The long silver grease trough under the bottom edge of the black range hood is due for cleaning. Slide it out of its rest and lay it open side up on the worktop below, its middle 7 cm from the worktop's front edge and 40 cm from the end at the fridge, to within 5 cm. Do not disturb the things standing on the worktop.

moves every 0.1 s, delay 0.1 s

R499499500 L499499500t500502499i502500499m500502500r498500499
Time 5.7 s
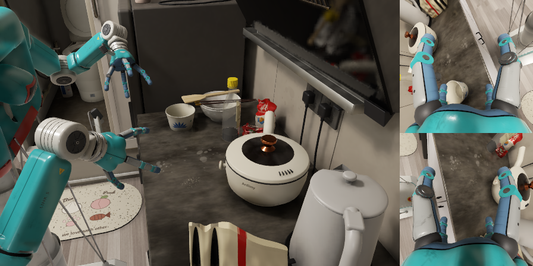C532 R458606400539568562582505443126t500427623i572500623m500572623r428500623e408614316 L438598493529563428409495460126t500573623i573500623m500427623r427500623e363603542

Lt500514492i514500492m500505501r486500492
Lt500524483i518500489m500521505r482500489
Lt500522484i518500489m500521505r482500489
Li516500488m500521503r484500488
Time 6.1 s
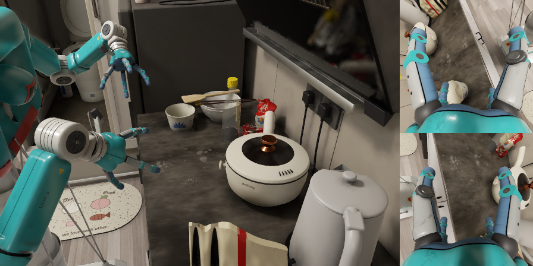C532 R458606400539568562582505443126t500427623i572500623m500572623r428500623e408614316 L438598493528563428409495460126t500590612i586500616m500438626r414500616e363603542

Li510500492m500521501r490500492
Lm500521500
Lm500520498
Lm500520497
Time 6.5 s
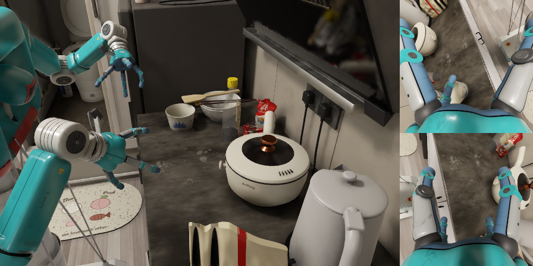C532 R458606400539568562582505444126t500427623i572500623m500572623r428500623e408614316 L438598493528563428409495460122t500598605i598500607m500463628r402500607e363603542

Lm500518496
Lm500515497
hold
hold
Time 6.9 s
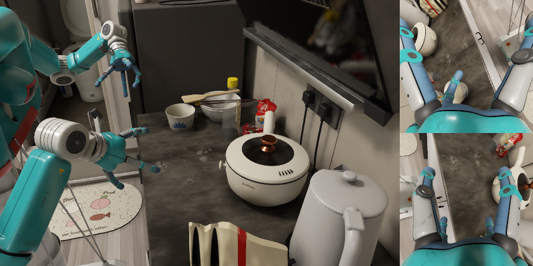C532 R458606400539568562582505444126t500427623i572500623m500572623r428500623e408614316 L438598493528563428409495460103t500598605i598500607m500482625r402500607e363603542

Lm500502499
hold
L500498500
L499497500
hold
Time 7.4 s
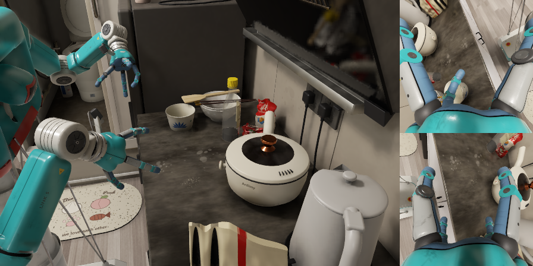C532 R458606400539568562582505444126t500427623i572500623m500572623r428500623e408614316 L438598493528563428409495460098t500598605i598500607m500487623r402500607e363603542

hold
Rt500498499i501500499m500499500r499500499
Rt500486492i514500493m500495501r486500493
Rt500476483i518500489m500479505r482500489
Rt500478484i518500489m500479505r482500489
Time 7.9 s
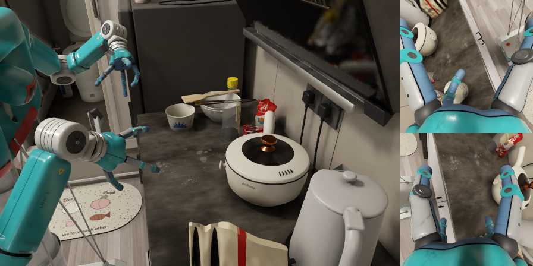C532 R458606400539568562582505444126t500424621i575500622m500571624r425500622e408614316 L438598493528563428409495460098t500598605i598500607m500487623r402500607e363603542

Ri515500489m500479503r485500489
Ri511500491m500479501r489500491 L500499499
Rm500479499
Rm500480498
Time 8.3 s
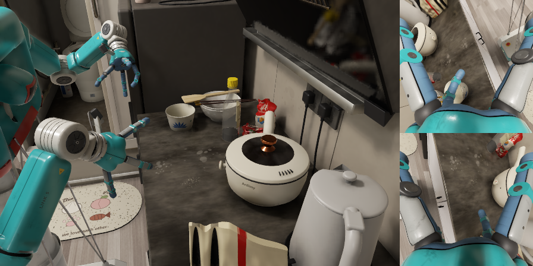C532 R458606400539568562582505444126t500402606i596500608m500543628r404500608e408614316 L438598492528563428409495460098t500598605i598500607m500487623r402500607e363603542

Ri501500499m500481497r499500499
Rm500483497
Rm500485497
hold
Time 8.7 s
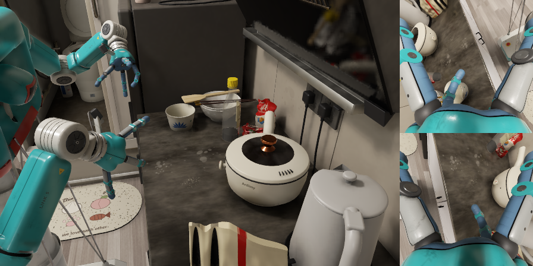C532 R458606400539568562582505444106t500402605i598500606m500521625r402500606e408614316 L438598492529563428409495460098t500598605i598500607m500487623r402500607e363603542

Rm500494498
hold
hold
R500498500
R499497500
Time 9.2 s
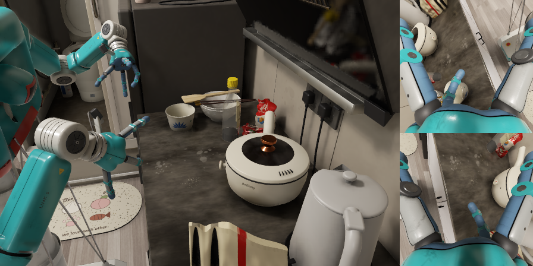C532 R458606400539568562582505444098t500402605i598500606m500514623r402500606e408614316 L438598492528563428409495460098t500598605i598500607m500487623r402500607e363603542

hold
hold
hold
R500496500 L499496500e497491506
R500490500e496494504 L499489501e493474517
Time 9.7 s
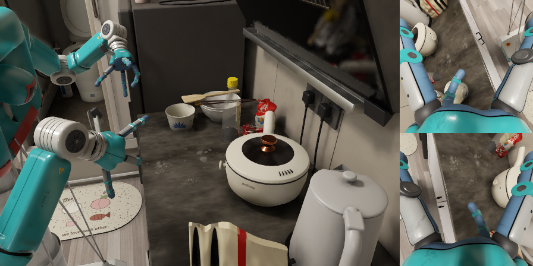C532 R458606400539568562582505443098t500402605i598500606m500513623r402500606e408614316 L438598492528563428409495460098t500598605i598500607m500487623r402500607e363603542

R500482500e494489507 L499482501e491460522
R499479499e494486508 L499479501e492456519
R499482499e494487506 L500482500e494462515
R499489500e495493506 L500489500e495472512
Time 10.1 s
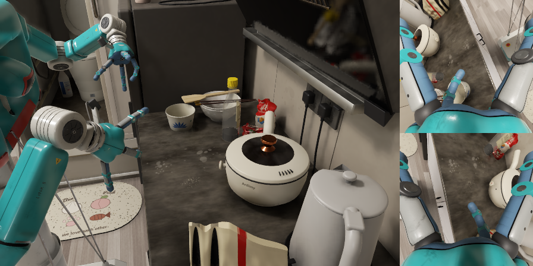C532 R458599400539568563582505444098t500402605i598500606m500513623r402500606e407609319 L438592493528564428409495460098t500598605i598500607m500487623r402500607e360588550

R500496500e497499505 Le497485507
hold
hold
hold
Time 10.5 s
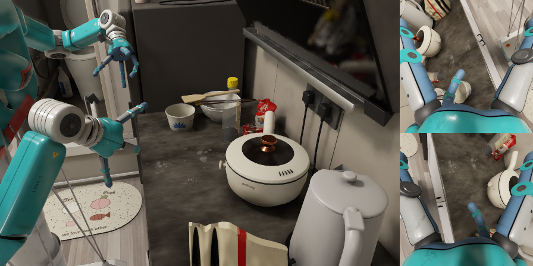C532 R458597400539568562582505444098t500402605i598500606m500513623r402500606e405608321 L438589493528563428409495460098t500598605i598500607m500487623r402500607e359580553

R501497501500500499500 L500498499
R511492502498499494500 L505493495497498500500
R521486504496498490500 L510487491493495501500
R523485505496498489500 L515480488486491503500
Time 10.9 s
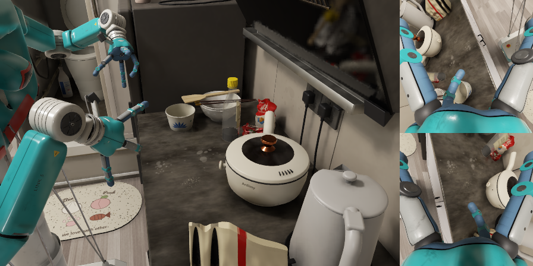C532 R460596400541567562583501444098t500402605i598500606m500513623r402500606e407607321 L439588492529562427409494459098t500598605i598500607m500487623r402500607e360581553

R520487504497499490500 L518476486479487505500
R519488503497499491500 L518473486475485507500
R519488503496499492500 L518472487473486509500
R519488503496499491500 L519471488472488510500
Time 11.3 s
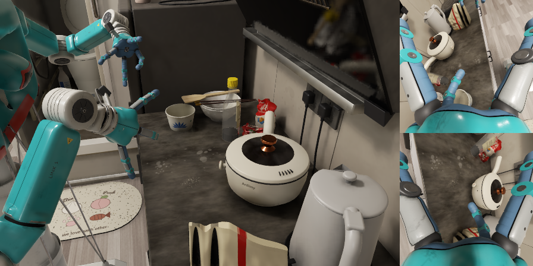C532 R470590402549564559583486446098t500402605i598500606m500513623r402500606e415604322 L446579486538544419418475448098t500598605i598500607m500487623r402500607e363586549

R519488503496499491500 L519471490471489511500
R519489503496499491500 L518471491471491512500
R518489503496499491500 L517472493470492513500
R519489503496499492500 L518473495470494514500
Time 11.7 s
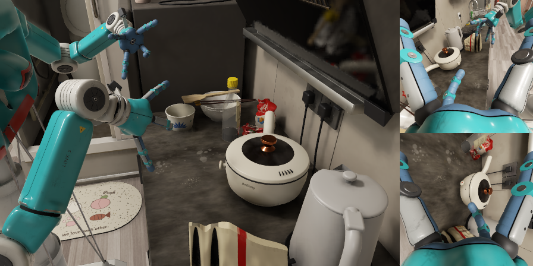C532 R479586403556561556581472449098t500402605i598500606m500513623r402500606e422600324 L454566481547515413434440454098t500598605i598500607m500487623r402500607e368592543

R519489502495499492500 L518474496470495515500
R519490502495499491500 L518475498469497516500
R519490502495499491500 L517476500468498516500
R519490503495499492500 L518477501468499517500
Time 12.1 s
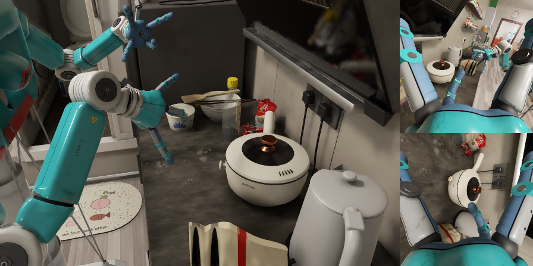C532 R487582404563557553578459452098t500402605i598500606m500513623r402500606e428596325 L463554480553488416454412484098t500598605i598500607m500487623r402500607e373596536

R519490503495500492500 L519478502468500517500
R519490503495500492500 L520480504468502518500
R519491502495499492500 L520483506468503518500
R519492502495499492500 L520485507468503518500
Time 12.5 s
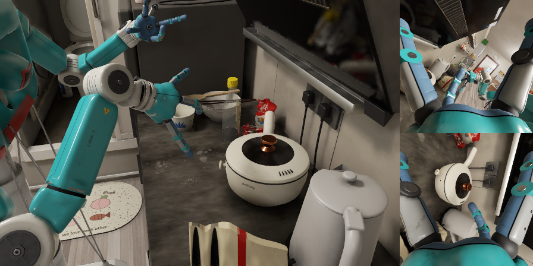C532 R496578405569553549572446457098t500402605i598500606m500513623r402500606e433592326 L471545481559465427480406528098t500598605i598500607m500487623r402500607e378599530

R519491502495500492500 L521486508467503518500
R519491503494500492500 L523488509467504519500
R519492503494500492500 L523491510467505519500
R519493503494500492500 L524494511467505518500
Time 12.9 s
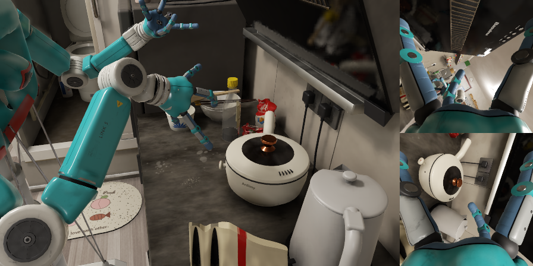C532 R505574406575549545566435462098t500402605i598500606m500513623r402500606e437589328 L481539485567452444507429570098t500598605i598500607m500487623r402500607e383599526

R519492502494500492500e509490502 L524495511466505518500
R519492502494500492500e510489502 L524498511466504518500
R519493503494500492500 L524501512467504517500
R519493503494501493500 L525504512467503517500
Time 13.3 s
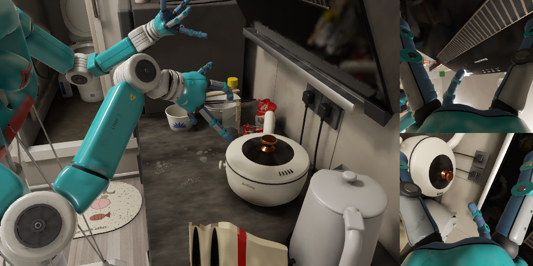C532 R514571407580544541557424468098t500402605i598500606m500513623r402500606e441584329 L493537491578449464527476593098t500598605i598500607m500487623r402500607e388596526

R519494503494501493500 L525505511467503517500
R519494503494501493500 L525507511467502516500
R518494503494500493500 L524510511467501516500
R519495503493500493500 L523513510468500516500
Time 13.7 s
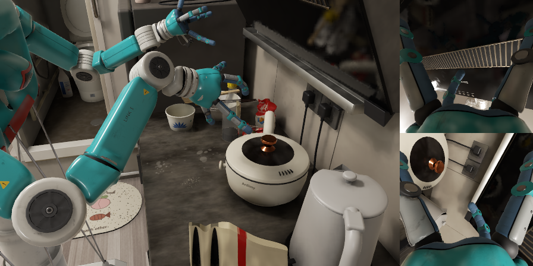C532 R523569408585539536549416475098t500402605i598500606m500513623r402500606e445581332 L504541496589457483531530590098t500598605i598500607m500487623r402500607e394593525

R520495503493501493500 L523514510468499516500
R519496504493501493500 L523515510468498515500
R520495503493501493500 L522517510469497515500
R521496503493501493500 L521518509470495514500
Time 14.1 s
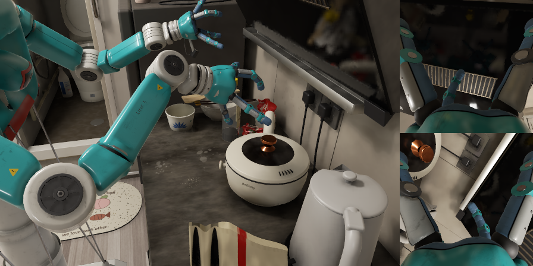C532 R532567409589533532540410484098t500402605i598500606m500513623r402500606e448578336 L515548501597476500518574564098t500598605i598500607m500487623r402500607e401591519

R521496504493501493500 L520519509470494514500
R523497504493502493500e508488512 L520521509471493514500
R526498505493502493500e508487515 L521521509472492514500
R533498507492502493500 L527520508476491512500
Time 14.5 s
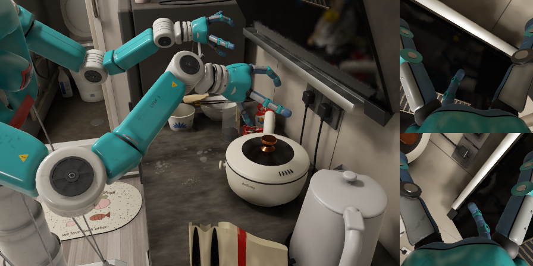C532 R542566411593527526530405493098t500402605i598500606m500513623r402500606e451573341 L525558505599501513496597526098t500598605i598500607m500487623r402500607e408588509

R539500508491502493500 L532518508481492510500
R539500508493502495500 L532511507489495506500
R532501507 L527503506
R517499504499500499500 L515499503
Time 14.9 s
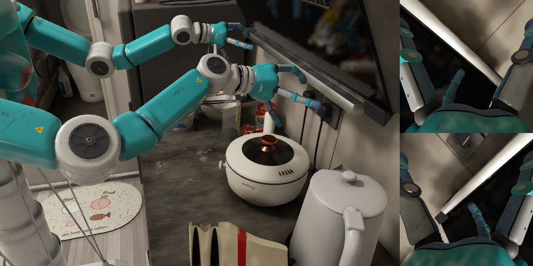C532 R558566414596521520521402503098t500402605i598500606m500513623r402500606e455566353 L538566509596520521480598496098t500598605i598500607m500487623r402500607e418578500

R505498500 L504498501
L499498500
hold
hold
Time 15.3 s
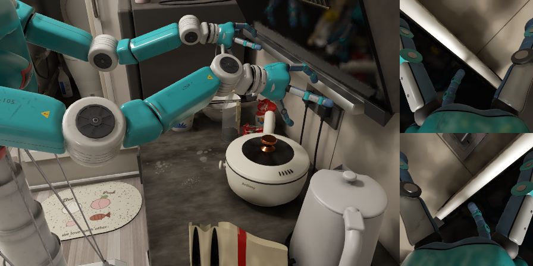C532 R563566415596521520520402504098t500402605i598500606m500513623r402500606e455563358 L543566510596520521480598496098t500598605i598500607m500487623r402500607e421573499

hold
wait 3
R506495501 L506498502
R514492503 L513498503
R516494504 L516498504
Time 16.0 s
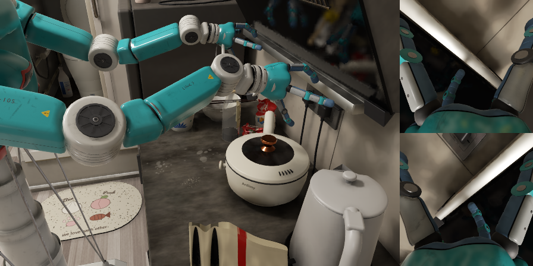C532 R564566415596521520520402504098t500402605i598500606m500513623r402500606e456562359 L544567510596520521480598496098t500598605i598500607m500487623r402500607e422572499

R513500504 L514501503
R509504502500500501500 L510503502500500502500
R506506501499500503500 L505506501499500503500
R502506500499500504500 L501506501499500504500
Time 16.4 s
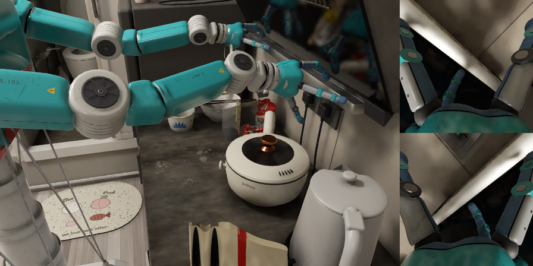C532 R570566416596521520521402504098t500402605i598500606m500513623r402500606e456555369 L550568511595521521479598496098t500598605i598500606m500487623r402500607e427561497

R498505500499500504500 L498505500499500505500
R495503498499500505500 L495502499499500505500
R491500497499500506500 L491500498499500505500
R489499497499501506500 L489499498499500506500
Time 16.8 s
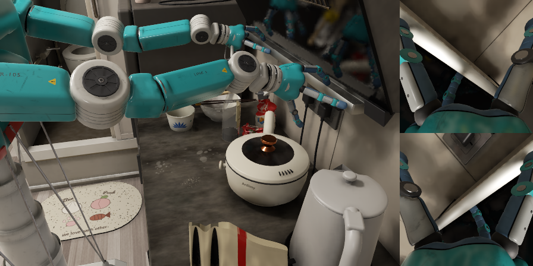C532 R570569416594528520527404506099t500402605i598500606m500514623r402500606e456553371 L550570512594528520473596494099t500598605i598500606m500486623r402500607e428559497

R489499498498500506500m500498500 L489499497498500507500m500502500
R490499498498500507500 L490500497498500507500
R491500498499500506500 L491501498499500506500m500504499
R494499498500500504500m500497499 L494501499499500504500m500504498
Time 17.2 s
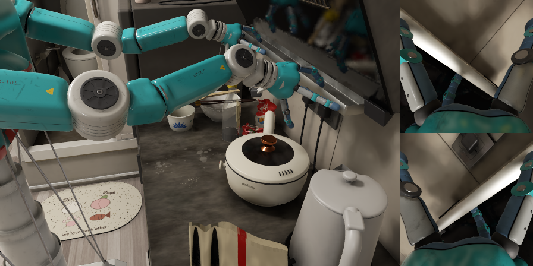C532 R566570415591537519536407508099t500402605i598500606m500514624r402500606e457555365 L546571511591537519464593492099t500598605i598500606m500486624r402500607e426563498

R497499499m500498498 Lm500504497
Rm500499499 L498498500
Rm500501500 Lm500501499
Lm500498501
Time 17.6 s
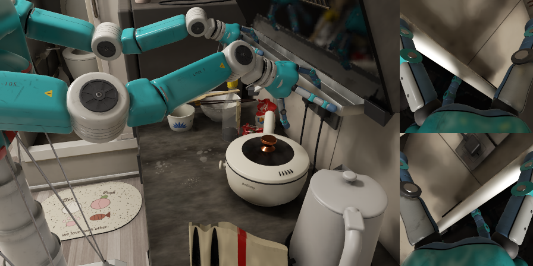C532 R565570415589541519540409508096t500402605i598500606m500511622r402500606e457555364 L545572510589541519460591492095t500598605i598500606m500489622r402500607e426564499

Lm500495502
Lm500496502
L499497499m500498501
hold
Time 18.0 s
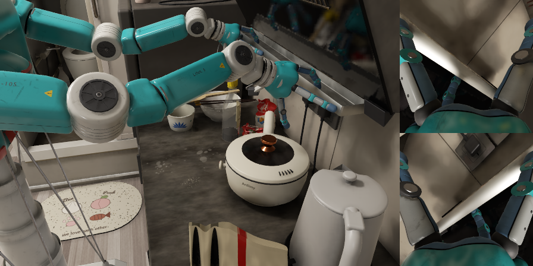C532 R565570415589541519540409508097t500402605i598500606m500513623r402500606e457555364 L544572510589541519460591492099t500598605i598500607m500486623r402500606e426564499

L499497499m500501500
hold
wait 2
Lm500516492
Lm500517491
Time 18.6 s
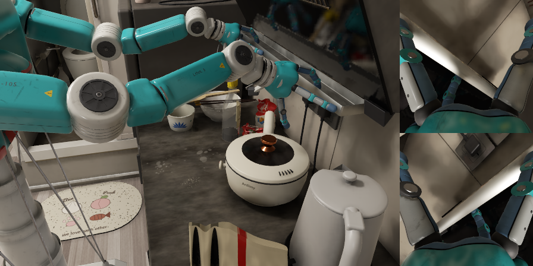C532 R565570415589541519540409508097t500402605i598500606m500513623r402500606e457555364 L544571510589541519460591492098t500598605i598500607m500487623r402500606e426564499

Lm500515491
Li499500501m500516488r501500501
Li497500502r504500503
Li496500503m500515488
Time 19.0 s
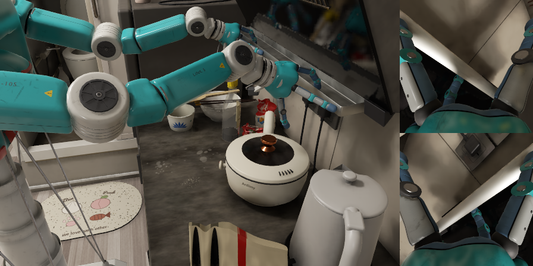C532 R565570415589541519540409508097t500402605i598500606m500513623r402500606e457555364 L545571510589541519460591491088t500598606i599500606m500497618r401500605e426564499

Lt500504496i495500504m500515488r505500504
Lt500506495r505500504
hold
hold
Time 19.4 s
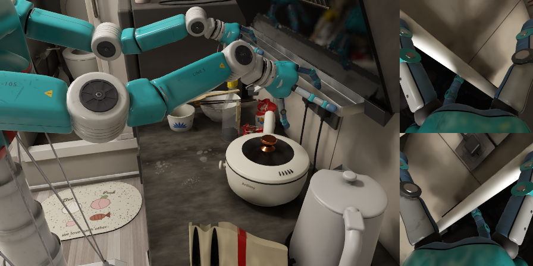C532 R565570415589541519540409508097t500402605i598500606m500513623r402500606e457555364 L544571510589541519460591491088t500599606i598500606m500497618r402500606e426564499

Rr501500501
Rr501500500
hold
Rr501500500 L499499500
Rr497500498
Rr495500496
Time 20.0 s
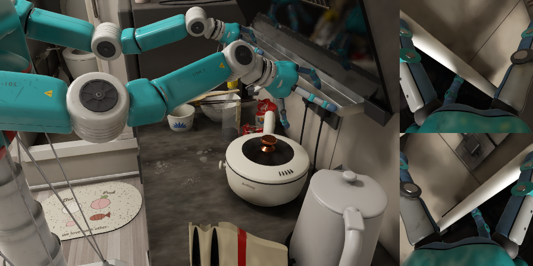C532 R565570415589541519540409508097t500402605i598500606m500513623r405500609e457555364 L544571510589541520460591491091t500601603i598500607m500497618r402500606e426564499

Rr495500496
Rr500500499
Rm500484491
Rr501500501
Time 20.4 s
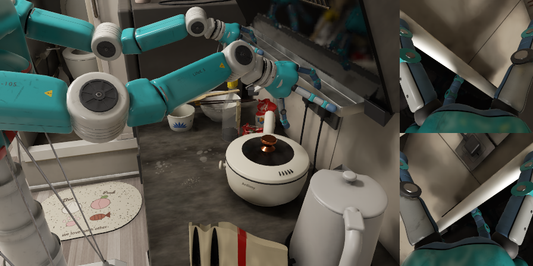C532 R565570415589541519540409508097t500402605i598500606m500513623r400500605e457555364 L544571510589541519460591491091t500601603i598500607m500497618r402500606e426564499

Rm500486492
Rm500485490r499500499
Ri499500501m500485488r502500501
Rt500496496i498500501m500485488r504500503
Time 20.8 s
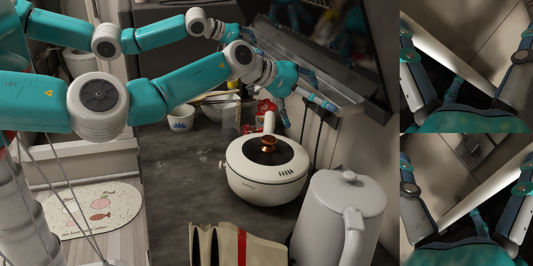C532 R565570415589540519540409508086t500404608i599500606m500503618r400500605e457555364 L544572510589541519460591492091t500601603i598500607m500497618r402500606e426564499

Rt500494494i497500502r505500504
Ri496500503r505500504
hold
hold
R488498498 L488498497
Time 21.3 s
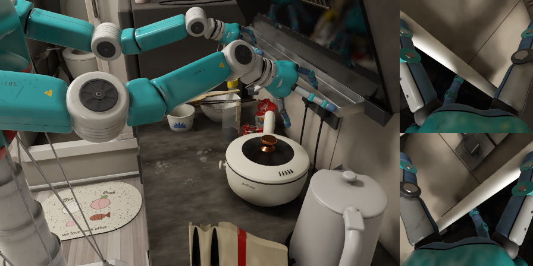C532 R565570415589540519540409508086t500404608i597500607m500503618r402500606e457555364 L544572510589541519460591492091t500601603i598500607m500497618r402500606e426564499

R476497495 L476497494
R467496492e497521464 L467496491e481536508
R462495491 L463495490
R456497491 L457497490
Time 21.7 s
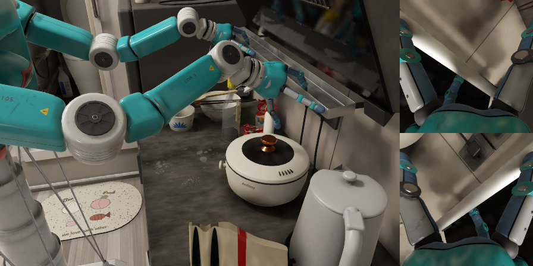C532 R557570413589541519540409508086t500404608i597500607m500503618r402500606e456562354 L536571508589541519460591492091t500602603i598500607m500497618r402500606e421574501

R451497490 L452498489
R447497489 L448499488
R446498488e487518470 L446500487
R446501488e487516472 L446502487
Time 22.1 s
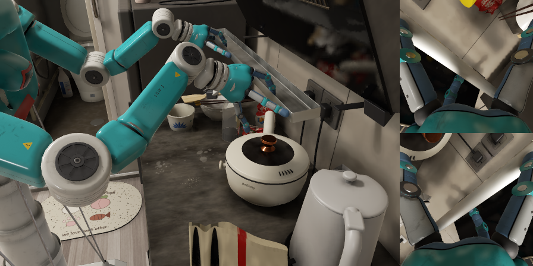C532 R536570409589541519540409508086t500403607i597500607m500503618r402500606e452571341 L516571504589541519460591492091t500602603i598500607m500497618r402500606e409590502

R446503488 L446504487
R446507488 L447508487
R446509488 L447511486
R448514487e480518480 L449515486
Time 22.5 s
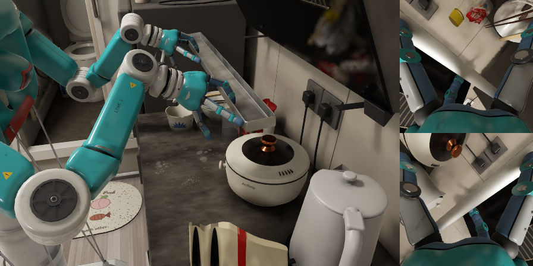C532 R514572404590541519540409508086t500403607i597500607m500503618r402500606e445579330 L493574499589541519460591492091t500601603i598500607m500497618r402500606e395602501

R450519487e478518480 L451520486
R454524487 L455526486
R457529487 L458531486
R461535487 L462536486
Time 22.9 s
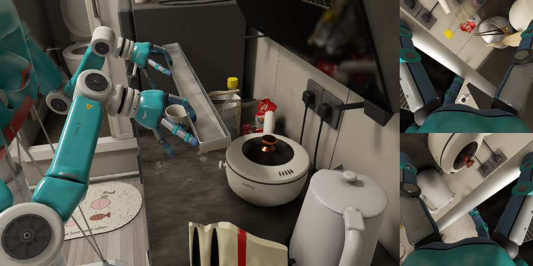C532 R493581398590540518540409508086t500403607i597500607m500503618r402500606e435587322 L472583493589541519460591492091t500601603i598500607m500497618r402500606e376612498

R465539487e466518479 L466540486
R471543488500499501500e466514478 L472545486500500500500
R476547488500499502500e466511480 L477548487500500501500
R481549489500499503500e469509483 L483550488500500503500
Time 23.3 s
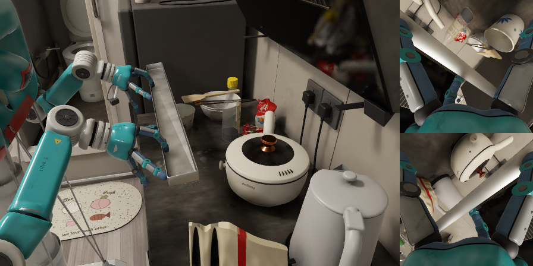C532 R478599392589541518540409509086t500403607i597500607m500503618r402500606e421595313 L457600488589541519460591492091t500601603i598500607m500497618r402500606e352618494

R486551490500499505500e474506486 L488551488499500505500
R492552491499499507500e481504490 L493552489499500506500
R496552492499499507500e486503494 L497551490499500507500
R500548494499499507500e491503498 L502547492499500507500
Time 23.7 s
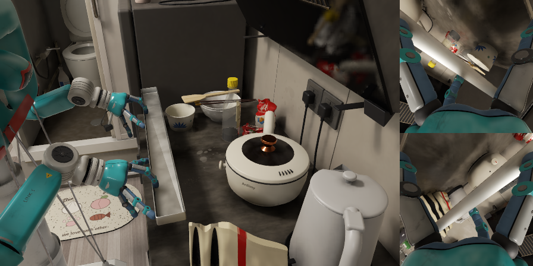C532 R472621388587547518546412510087t500403607i597500608m500503619r402500606e410599308 L452623483587546518455589490091t500601603i598500607m500497618r402500607e338617491

R503541496499499506500e496503501 L505541494499500506500
R505533499500499504500e498503504 L507533497
R505526500e498504504 L506526499500499502500
R503518501e499503504 L505518499
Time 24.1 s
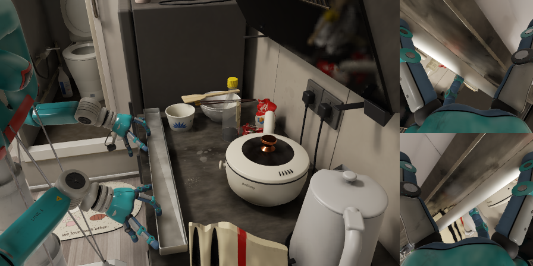C532 R473640385583554517553416511087t500403607i597500608m500503619r402500606e407600308 L453642481583554517448584489091t500601603i598500607m500497618r402500607e339617489

R501513501 L503513500
R501506502 L502506500i501500499r499500499
Lr498500499
Lr498500498
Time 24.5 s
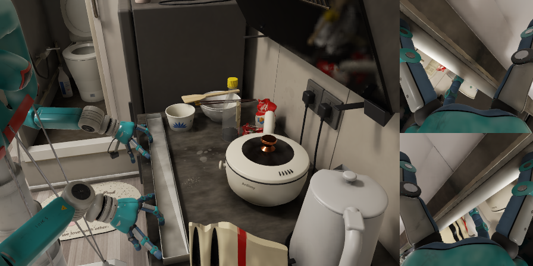C532 R474646385583554517553416510087t500403607i596500608m500503619r402500606e406602310 L454647480583554518447584489091t500601603i598500606m500497618r402500607e340617488

L501501501i501500499
L501501501m500497501r502500501
Lm500492500r503500502
Li500500501m500492500r503500502
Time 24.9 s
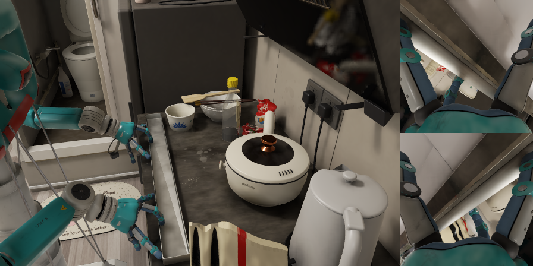C532 R474646385583554517553416510087t500402607i596500608m500503619r402500606e406602309 L454647480583554517447584489091t500601603i599500606m500497618r401500605e340617488

L502499501500500500500i499500501m500492500
Ri504500497r500500501 Li498500502m500492499r497500498
Ri505500496 Li500500499m500488502r496500497
Ri505500496 Lm500492502r496500496
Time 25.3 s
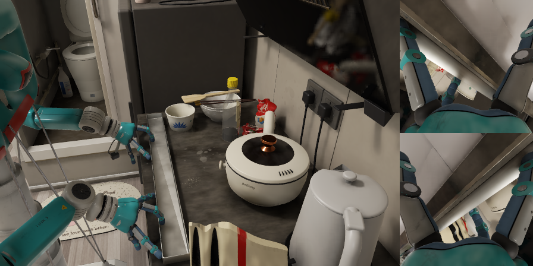C532 R474646385583554517553416510088t500402606i597500607m500503619r401500606e406602310 L454648480582554518447584489101t500601603i598500607m500487618r404500608e340617487

Ri501500499r504500503 Li503500497m500495503r499500499
Ri498500502 Lm500499502
Ri499500501 Li502500498r501500500
Li500500499m500501500r501500501
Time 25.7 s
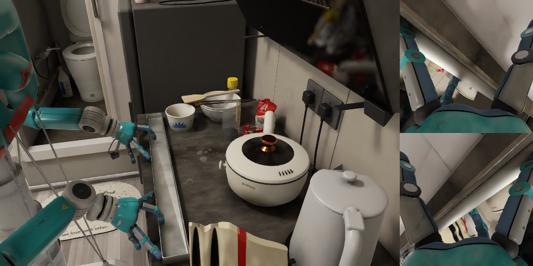C532 R474646385583554516553416510087t500402606i600500605m500502618r400500605e406602310 L454648480582554517447584489109t500601603i599500605m500479621r401500605e340617488

Rr501500502 Li499500501r502500502
Rr502500502 Lr499500500
Rm500504502r504500503 Li501500499
Rm500508500r506500505
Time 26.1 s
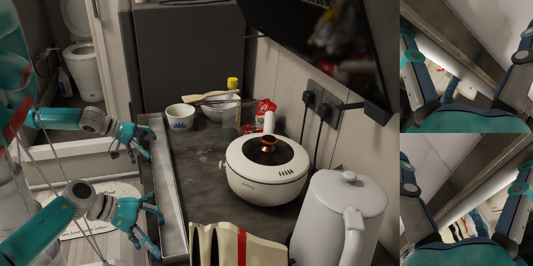C532 R474646385583554516553416510087t500402606i600500605m500502618r400500604e406602310 L454648480582554517447584489108t500601603i599500606m500480621r402500606e340617488

Rm500508500 Li500500499
Rm500508500r505500504
Rm500508499r502500502
Rm500508499r499500500 Li502500497
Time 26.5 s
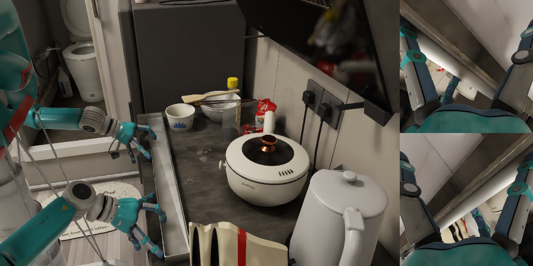C532 R474646385582554517553416511098t500401606i599500606m500513620r405500609e406602310 L454648480582554518447584489108t500601603i598500607m500480621r402500606e340617488

Rm500509500r496500497
Rt500497497m500508502r496500497
Rm500503503r499500498
Rm500499503r499500499
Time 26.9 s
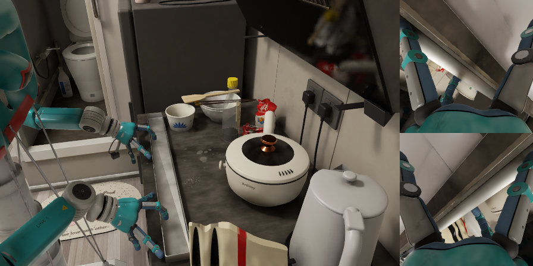C532 R474646385582554518553416511109t500400605i599500606m500522620r402500606e406602310 L454648480582554518447584489108t500601603i597500608m500480621r402500607e340617488

Rr500500499 Lm500500501
Rm500497502
Rr501500500 Lm500500501
Rr499500499 Lm500501501
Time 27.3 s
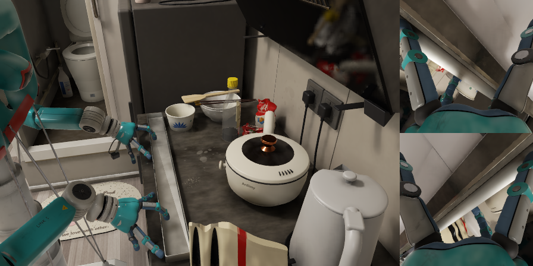C532 R474646385582554518553416511108t500399604i599500606m500521623r404500608e406602310 L454648480582554518447584489108t500601603i597500608m500479622r402500607e340617488

hold
R500499500
R501499501
hold
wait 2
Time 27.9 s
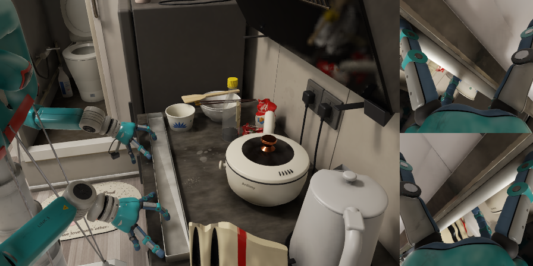C532 R475646386582554518553416511107t500399603i599500606m500520623r403500607e406602310 L454648480582554518447584489108t500601603i597500608m500480623r402500607e340617488

R499484499 L499483500
R498467498 L497467501e500500506
R495455496500500499500 L493456501500500499500e498500507
R491451494500500498500 L489451501501500498500e495499504
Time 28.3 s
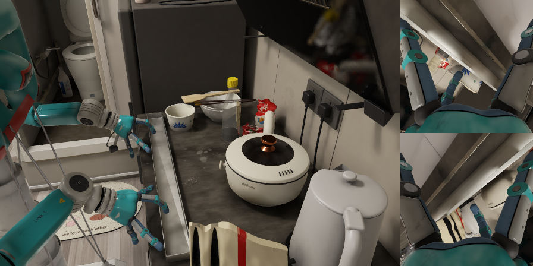C532 R474638385582554518553416511107t500399603i599500606m500520623r403500607e407600308 L453639481582554518447584489108t500601603i597500608m500480623r402500607e340617489

R485450491501500495500 L483450501501500495500e488498501
R480452489501500493500 L477453501501499493500e481497500
R477460488501501494500 L473461501501499494500
R478469489501501495500 L474470500501500496500
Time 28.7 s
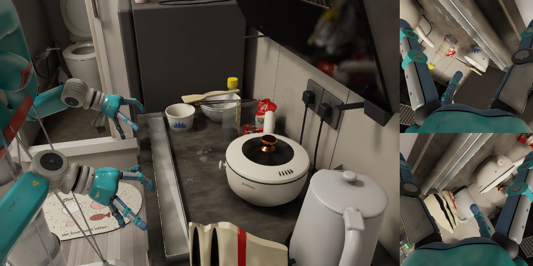C532 R467617381586548519547412510108t500399603i599500606m500520623r403500607e407595301 L445619481586548519453588490108t500601603i597500608m500480623r402500607e335617490

R486483493 L484483500501500498500
R495494498
hold
hold
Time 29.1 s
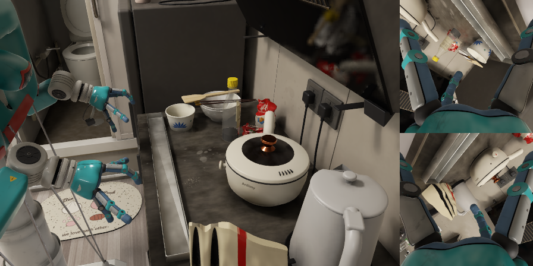C532 R462611379587545518544411509108t500399603i599500606m500520623r403500607e403594298 L440613481587545519455589491108t500601603i597500608m500480623r402500607e329616490

hold
hold
hold
L501499500
hold
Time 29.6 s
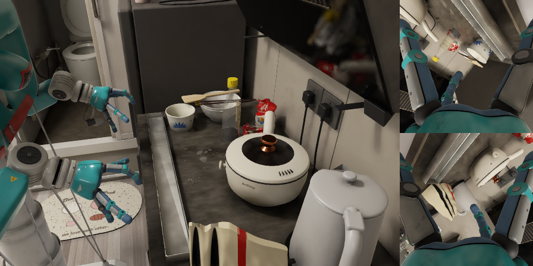C532 R462611379587545518544411509108t500399603i599500606m500520623r403500607e403594298 L440613481587545519456589491108t500601603i597500608m500480623r402500607e329616490

hold
hold
hold
hold
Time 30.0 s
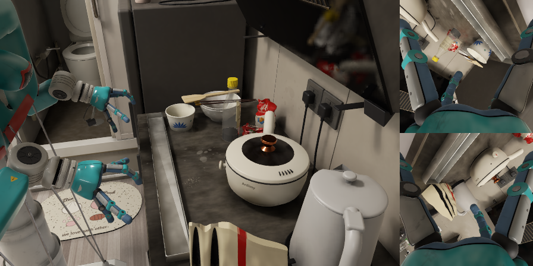C532 R462611379587545518544411509108t500398603i599500606m500520623r403500607e403594298 L440613481587545519456589491108t500601603i597500608m500480623r402500607e330616490

hold
hold
hold
hold
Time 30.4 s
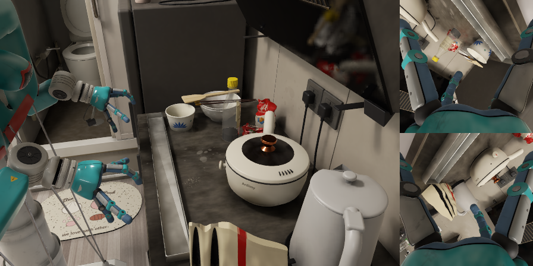C532 R462611379587545518544411509108t500398603i599500606m500520623r403500607e403594298 L440613481587545519456589491108t500601603i597500608m500480623r402500607e330616490

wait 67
Li502500498
hold
hold
Li500500499
hold
hold
Li503500497
hold
hold
Li501500498
hold
hold
Li503500497
hold
hold
Li501500499
hold
hold
hold
hold
hold
hold
hold
hold
hold
hold
hold
hold
hold
hold
hold
hold
hold
hold
hold
hold
hold
hold
hold
hold
hold
hold
hold
hold
hold
hold
hold
hold
hold
hold
hold
hold
hold
hold
hold
hold
hold
hold
hold
hold
hold
hold
hold
hold
hold
hold
hold
hold
hold
hold
hold
hold
hold
hold
hold
hold
hold
done
